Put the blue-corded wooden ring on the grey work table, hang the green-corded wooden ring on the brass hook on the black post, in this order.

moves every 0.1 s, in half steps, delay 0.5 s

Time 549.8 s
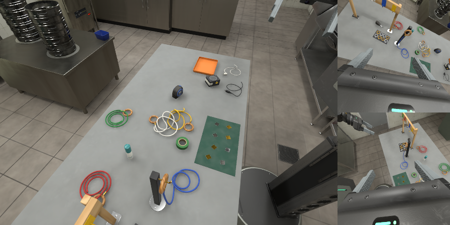C548 R577543347459564436413492548110e611508453 L552584237434567532529483594110e647539177

hold
B504500505
B515500519
B529501537
L491506496 B541502553
L487508492 B547503560
R489504491 B550503563
B547503559
B539502548
B526501532
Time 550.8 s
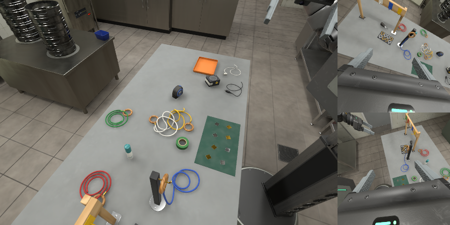C548 R570542340463564432409492542110e598508449 L553583229431567527522484596110e650539175

L508496506 B512500515
R509496511 L505494508
R509496511 L505494508
L504496504
hold
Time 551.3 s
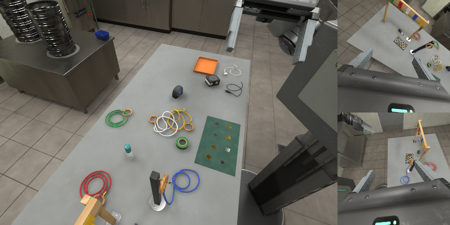C548 R544543313479565427403493522110e550508427 L552585201427568513501483599110e660540171

hold
hold
hold
hold
hold
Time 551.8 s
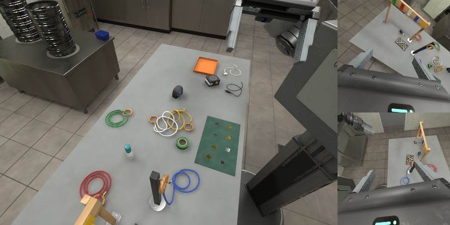C548 R544543313479564426402492521110e545508424 L553584201427567511500483599110e661539171

hold
R494504497500508498466
R492506495498516496500
R492510495497526492500
R490514495497534490500
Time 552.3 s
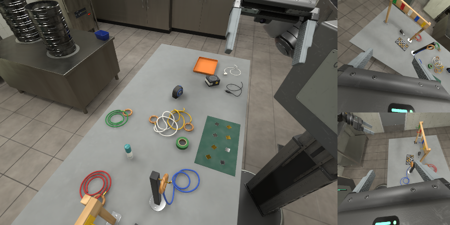C548 R544543312479564426402492520110e545508424 L553584201427567511500483599110e661539171

R485524491497538490500
R479534486497540490500
R476546482497540490500
R472554477497538490500
R472562477497538490500e493480419
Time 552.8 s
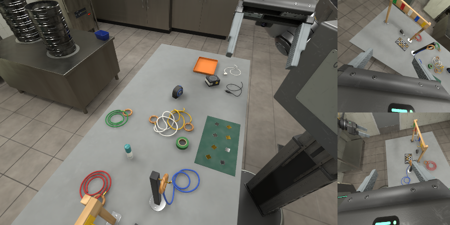C548 R542545312473564429406497534087e545506421 L553584201427567511500483599110e661539171

R472566477497538490500e494484411
R472568477497540490500e493490403
R472570475497540490500e489498401
R472572473497540490500e491504399
R472572473497538490500e503502400
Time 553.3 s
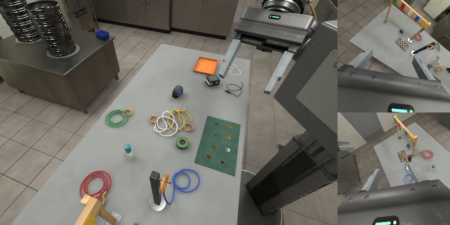C548 R536555307456566439423507563076e545500407 L553584201427567511500483599110e661539171

R472570475497538490500e511500403
R472568477495538490500e506510406
R472570477495538490500e496528409
R472572475497538488500e494538413
R470574475497538488500e506532414
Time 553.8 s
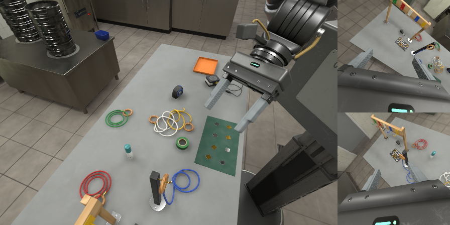C548 R529574301444570455451515586076e543499382 L553584201427567511500483599110e661539171

R470576475497538490500e507536416
R470576473497538490500e499550422
R470578473497538490500e488564431
R466580473495538490500e486572436
R466580473495538490500e481582444
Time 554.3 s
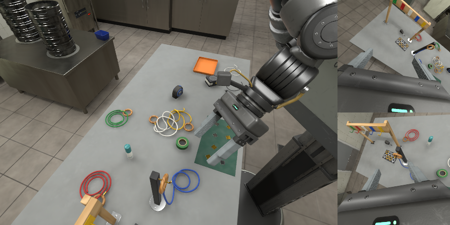C548 R521594293439575475488522597076e544505354 L553584201427567511500483599110e661539171

R472564477497530492500e484572458
R481546486499520494500
R493522493498510498500
hold
R502498502500500500500
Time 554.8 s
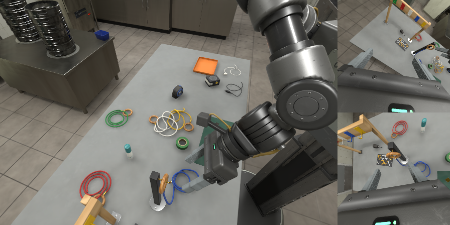C548 R513613287441580492520524595076e543517339 L553584201427567511500483599110e661539171

R500500502
hold
R492504501498498498500
R482510504497498492500
R467516509495496486500
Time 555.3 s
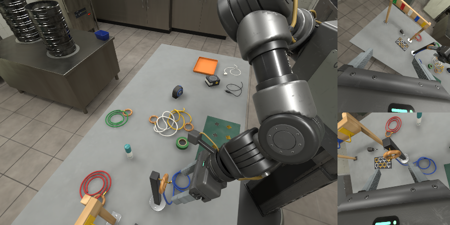C548 R510621284443582499533524591076e540528333 L553584201427567511500483599110e661539171

R457522512494494481500
R455522514492494481500
R461520511493494483500
R473512506495496490500
hold
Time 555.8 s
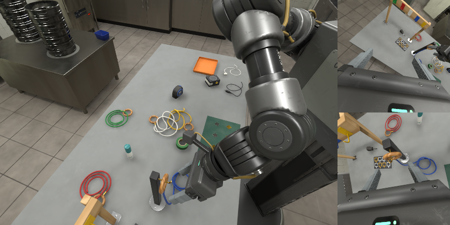C548 R508622284446584497533524591076e539529335 L553584200427567511500483599110e661539171

R500500500498500498500
hold
hold
R500500502500500500497
hold
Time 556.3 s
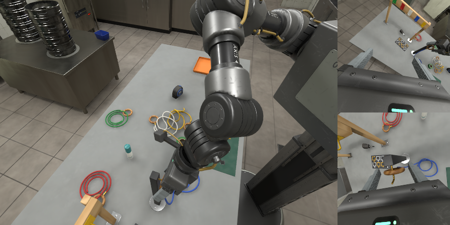C548 R498627286458590491533524591076e530534345 L552584201427567511500483599110e661539171

hold
R500498500500500500497
hold
R500500500500500500497
hold
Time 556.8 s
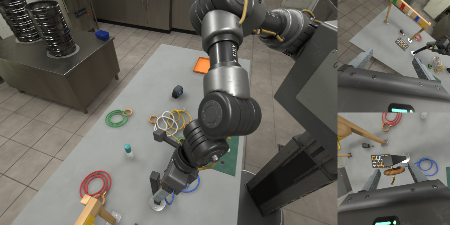C548 R498627287459591491533524591074e529534346 L552584201427567511500483599110e661539171

R500500500500500500497
hold
R500500500500500500497
hold
R500500502500500500497
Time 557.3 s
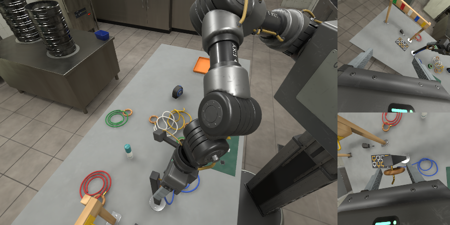C548 R498627286459591491533524591067e530534346 L553584201427567511500483599110e661539171

hold
R500498502500500500497
hold
R500500500500500500497
hold
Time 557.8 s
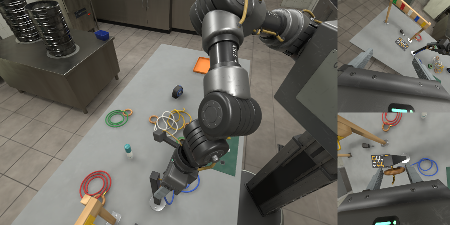C548 R498627286459591491533524591058e530534346 L553584201427567511500483599110e661539171

hold
hold
hold
R504488498
R510476497
R523470494
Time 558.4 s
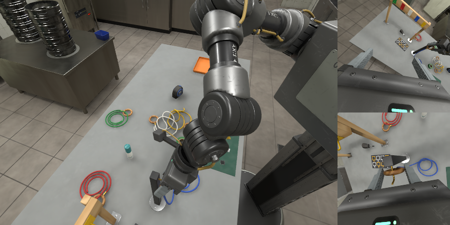C548 R498627286459591491533524591055e529534346 L553584201427567511500483599110e661539171

R535472489
R550482484500496502500
R558494483502492504500e520480478
R561514489505482507500
R560530497507472511500
R558542503507466513500
R552548505507464513500
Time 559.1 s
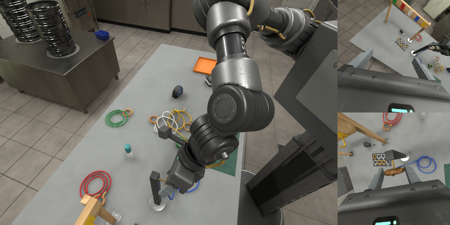C548 R502622285459591491533524591055e531530345 L553584201427567511500483599110e661539171

R545552508507464513500
R541556508507464513500e496538482
R535558509507464515500e487558485
R531562511507464515500e479572492
R527564510507464513500e478578496
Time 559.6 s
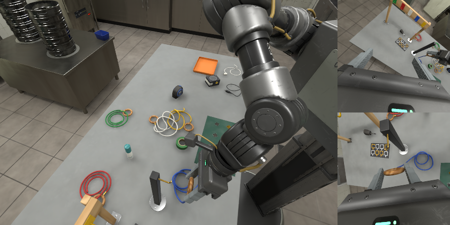C548 R518626283454588486514522597055e535529340 L553584200427567511500483599110e661539171

R523566512507464513500e482574498
R523568512507464515500e482584504
R525568512507464515500e483586511
R525568512507464513500e480594524
R521564514507466513500e481588530
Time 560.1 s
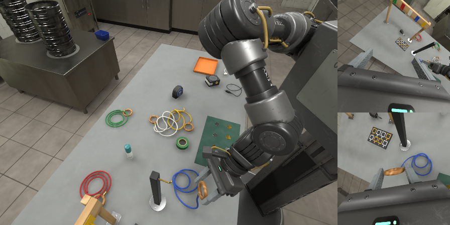C548 R528640285450583476479516597055e533541336 L553584200427567511500483599110e661539171

R517554512505472510500e485580535
R513540509503480508500e487564531
R508520505e492540521
hold
hold
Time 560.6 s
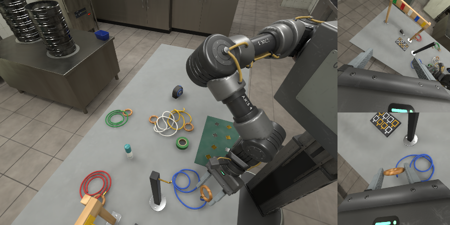C548 R534658288450579464448506585055e528563337 L553584200427567511500483599110e661539171

hold
hold
hold
hold
R509510507498498502500
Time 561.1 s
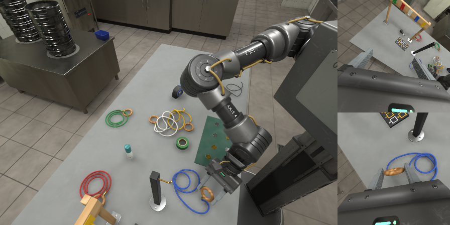C548 R537666290451577459436500577055e525576343 L553584201427567511500483599110e661539171

R521520516496498504500
R532532525495500508500
R538536529495500508500
R540538530500500500500
R536536529505500492500
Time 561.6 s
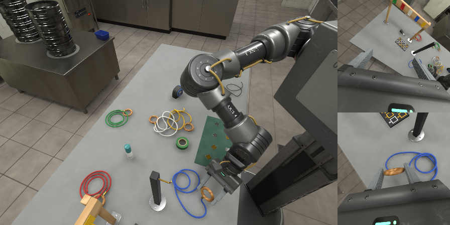C548 R537666290451577459436500577055e525576343 L553584201427567511500483599110e661539171

R532536527513500485500
R528534525518500479500
R522528520516500479500
R519520516514500483500
R511510509e495494506
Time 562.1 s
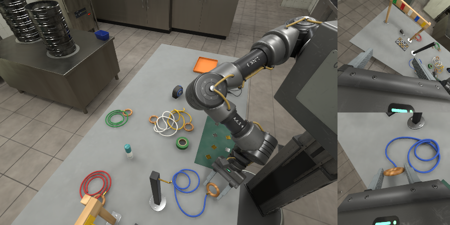C548 R545675297449575457435500576055e530587339 L553584200427567511500483599110e661539171

R506502503e498494498
Re500498498
hold
hold
R500500500500500500514
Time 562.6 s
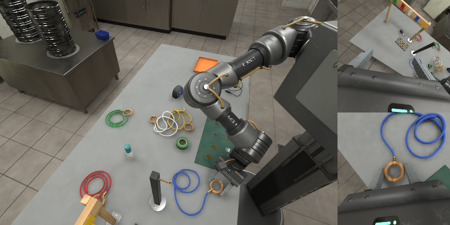C548 R551682302461586467436500576055e528589344 L552584201427567511500483599110e661539171

hold
hold
hold
hold
hold
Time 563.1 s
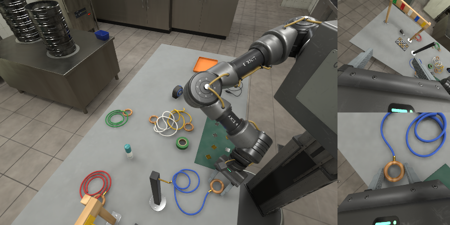C548 R551682302461586467435500576055e528589343 L553584201427567511500483599110e661539171

R502484504
R503466506
R501442514
R492432523e491424485
R466448547502500498500e468432543
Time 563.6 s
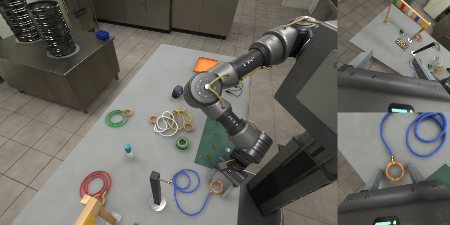C548 R552682302461586468435500576069e528589343 L553584201427567511500483599110e661539171

R438476567e448464614
R419494579e439492671
R414498583500502498500e455500689
R417498581e475502693
R419496579500500498500
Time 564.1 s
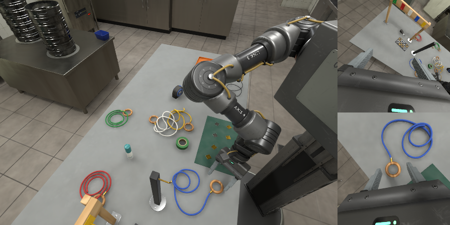C548 R551670306462586467435500576069e527579341 L553584200427567511500483599110e661539171

R421496577500500498500
R421496577
R421498579502500498500
R419500581e533484607
R419500581
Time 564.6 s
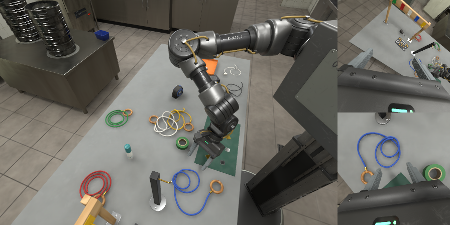C548 R530668325463587469436500577069e515575379 L552584201427567511500483599110e661539171

R423500582500502498500
R424502584
R426504584
R424504586502502498500
R424504584e521488536
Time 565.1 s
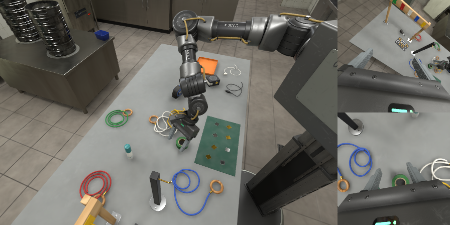C548 R509668345464588470437500577069e520573417 L552584201427567511500483599110e661539171

R423502582e514488521
R421502581502500500500e512494519
R421500579502502498500e507500511
R419500579
R417498577
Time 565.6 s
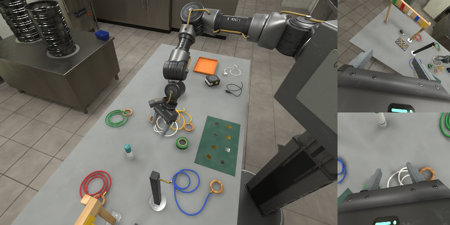C548 R489669367465589472438500578069e529571435 L553584201427567511500483599110e661539171

R417498577
R419498573502500500500
R424496568
R439496551502502500500
R461498535
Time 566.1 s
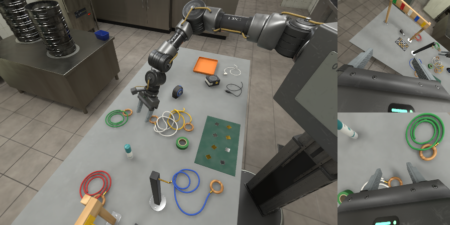C548 R468669387466590473438501579069e531570439 L553584201427567511500483599110e661540171

R482500519
R495500508500500500500
hold
R500500500
hold
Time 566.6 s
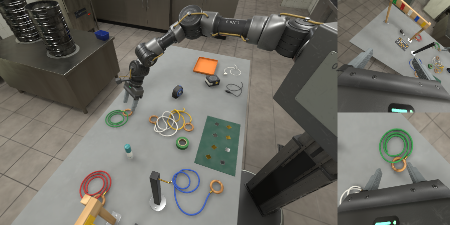C548 R449668403466590473438500579069e527573432 L552584201427567511500483599110e661540171

R498504498
R496514498
R494530497502498500500
R492546495502496500500
R492550495
R492544497500498500500
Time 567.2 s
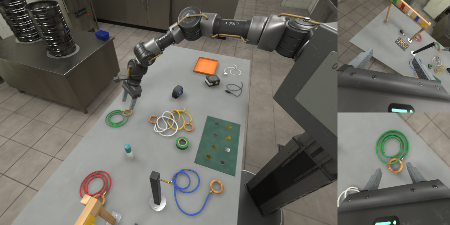C548 R448669404466590473439500579069e527574431 L553584201427567511500483599110e661540171

R496532498
R498524498
R500516500
hold
hold
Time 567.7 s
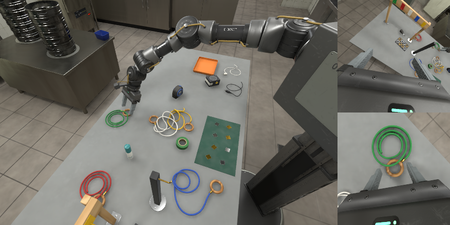C548 R446678403467591474437500578069e525581425 L553584201427567511500483599110e661540171

hold
R500500500500500500497
hold
hold
hold
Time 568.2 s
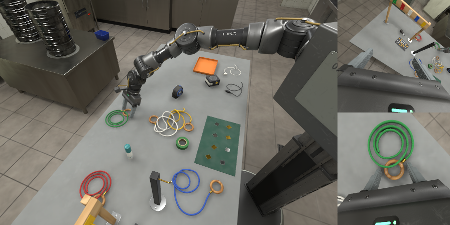C548 R446683403467591473437500577069e524586422 L553584201427567511500483599110e661540171

R500500500500500500497
hold
R500500500500500500497
hold
R500500500500500500497
hold
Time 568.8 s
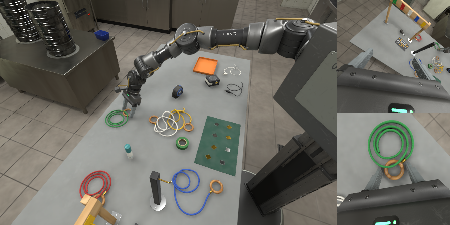C548 R446683403467591473437500577063e524586422 L553584201427567511500483599110e661540171

R500500500500500500497
hold
R500500500500500500497
hold
hold
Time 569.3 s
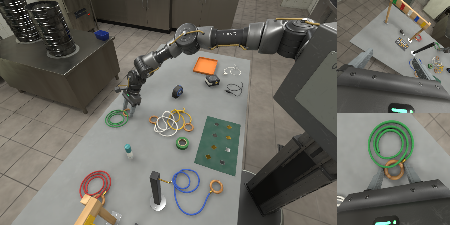C548 R446683403467591473437500577057e524586422 L553584201427567511500483599110e661540171

hold
R505486508
R513472517502498500500
R521458516504490502500
R528452504508480503500
R527456486512472505500e511458531
R525466470516468505500e507468517
R522474460518464506500e499480506
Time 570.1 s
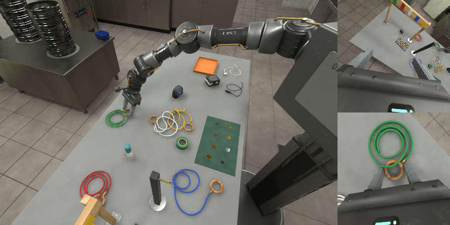C548 R446681404467591474437500577055e524585423 L552584201427567511500483599110e661540171

R522478456518464506500
R526476454516464505500
R532474453516464505500
R537474449516464505500
R541474443516464505500e498480500
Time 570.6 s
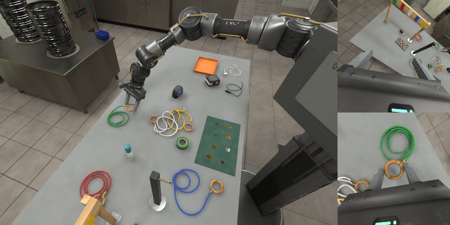C548 R453671402469592476422490562055e527575432 L553584201427567511500483599110e661540171

R544472438516464505500e498484496
R548472436518464506500e495474490
R552472432518464506500
R556472429516464505500
R559470427516464505500
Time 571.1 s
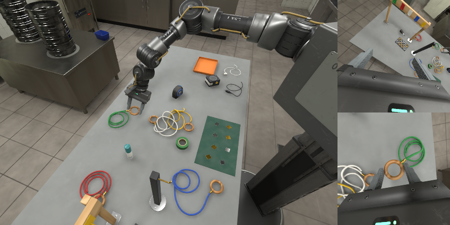C548 R462664388471593480407477528055e527567432 L553584201427567511500483599110e661539171

R556470429516464505500
R556470429516464505500
R556472429516464505500
R557470427518464506500
R557470427518464506500e480460426
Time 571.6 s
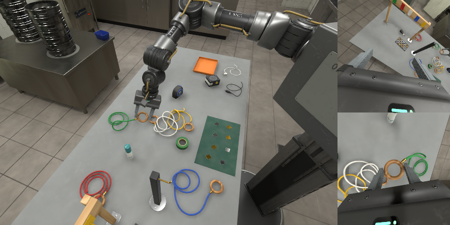C548 R474657372471594484405470497055e525561428 L553584201427567511500483599110e661540171

R556470429516464505500e485460424
R559470427516464505500e487460417
R556470429516464505500
R557470427518464506500
R556470429517464508500
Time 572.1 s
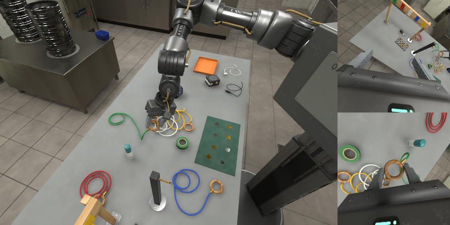C548 R489650354470595488413468462055e521553416 L553584201427567511500483599110e661540171

R556470429515464507500
R555470427516464505500
R551470426518466506500
R545468426518464506500e527462398
R535464423516464505500e532462406
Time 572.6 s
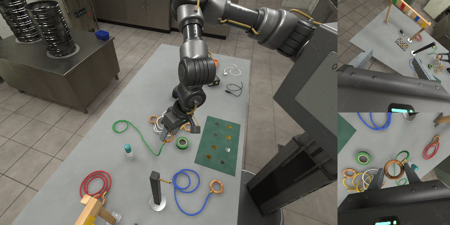C548 R504642336468594492432471432055e518543394 L553584201427567511500483599110e661539171

R523462420516464505500
R513460417516464505500e541462419
R501458416515464507500e547462422
R494456413515464507500
R488456411515464507500
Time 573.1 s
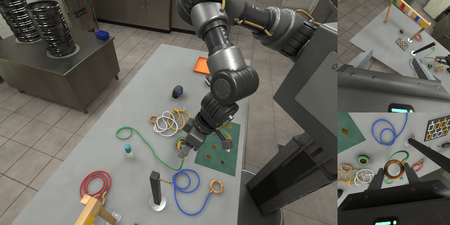C548 R517634317464593495460479411055e522534368 L553584201427567511500483599110e661539171

R485456414516466505500
R488466433512474505500
R490474453508482505500
R496488478504490502500
hold
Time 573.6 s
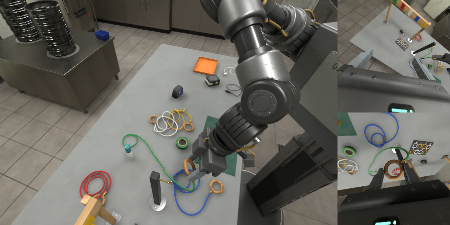C548 R519623295460592496491492401055e533525348 L553584201427567511500483599110e661539171

hold
hold
hold
hold
hold
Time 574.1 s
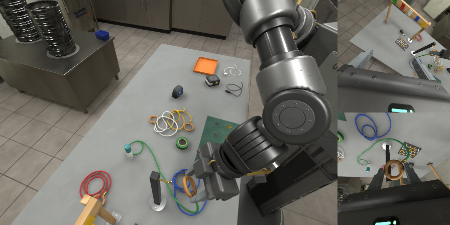C548 R517617282458591496509500400055e541523337 L553584200427567511500483599110e661539171

R487502507
R473504512
R460508519
R454512522
R458518520
R467524515
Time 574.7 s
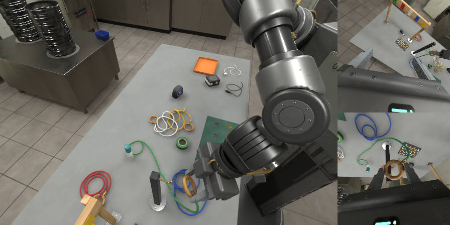C548 R516617282458591496509500400055e541523337 L553584200427567511500483599110e661539171

R479528508
R486528505
R488524505
R487518507
hold
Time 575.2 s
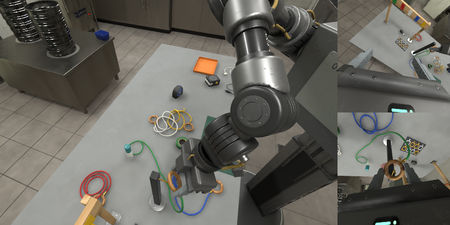C548 R507620286458591496509500400055e537525341 L552584201427567511500483599110e661540171

R498504504
hold
hold
hold
hold
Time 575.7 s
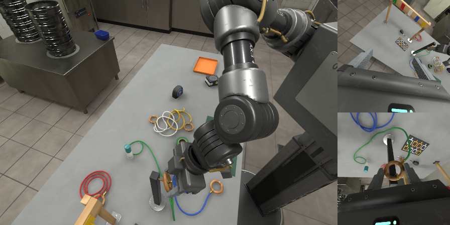C548 R503626287458590496509500400055e534530342 L553584200427567511500483599110e661539171

hold
hold
hold
hold
hold
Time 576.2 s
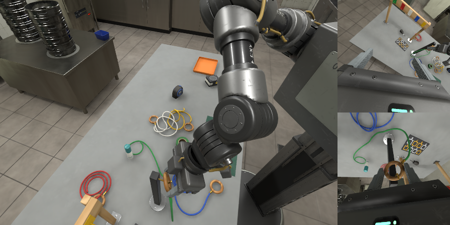C548 R503626287457590496509500400055e534530342 L553584201427567511500483599110e661540171

hold
hold
hold
hold
hold
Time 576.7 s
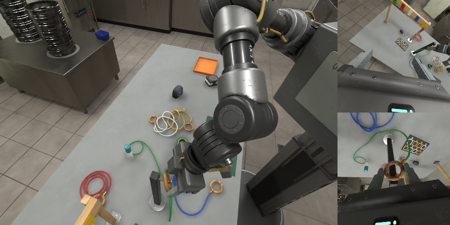C548 R503626287457590496509500400055e534530342 L553584201427567511500483599110e661540171

hold
hold
hold
hold
hold
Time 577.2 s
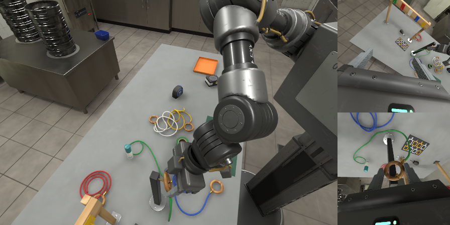C548 R503626287457590496509500400055e534530342 L553584201427567511500483599110e661539171

hold
R500502502500500500521
hold
hold
hold
R504496500
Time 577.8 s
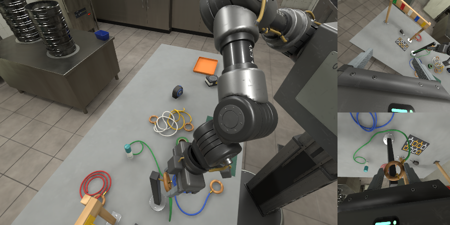C548 R503626287457590496509500400055e534530342 L553584201427567511500483599110e661539171

R512486499
R524472502
R539456509
R552456529
R560466553
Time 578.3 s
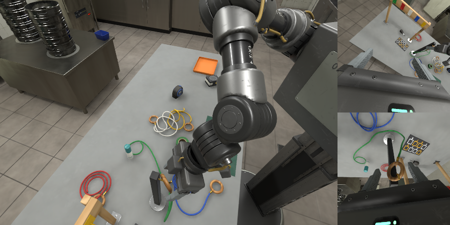C548 R503626288457590496509500400076e534530342 L552584201427567511500483599110e661539171

R560480574
R559486580500500498500
R548490567
R534492547e506476525
R522496526
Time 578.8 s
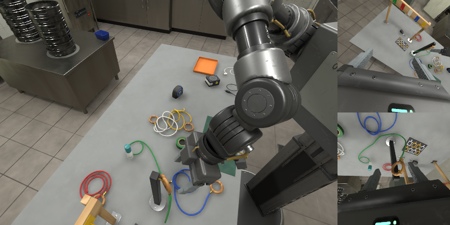C548 R512618291457590495509499400076e536523345 L553584200427567511500483599110e661539171

R509498511
hold
hold
hold
hold
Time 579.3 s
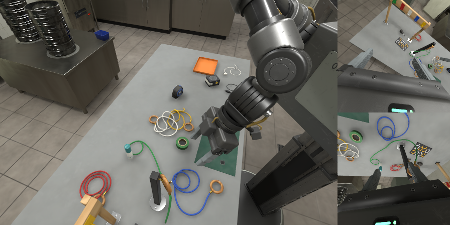C548 R523614307457590495510499400076e536515355 L553584201427567511500483599110e661540171

hold
R502500500
hold
hold
hold
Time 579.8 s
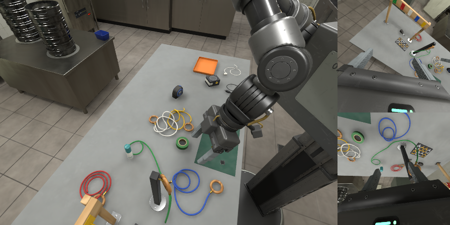C548 R524614308458591495509499400076e536514356 L552584201427567511500483599110e661539171

hold
hold
hold
hold
hold
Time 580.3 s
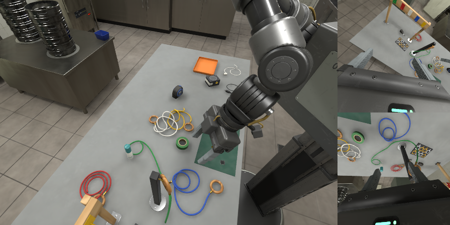C548 R524614308458591496510500400076e537514356 L553584201427567511500483599110e661539171

hold
hold
hold
hold
hold
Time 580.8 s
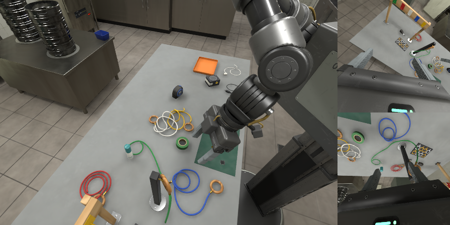C548 R524614308458591496510500400076e537514356 L553584201427567511500483599110e661539171

done
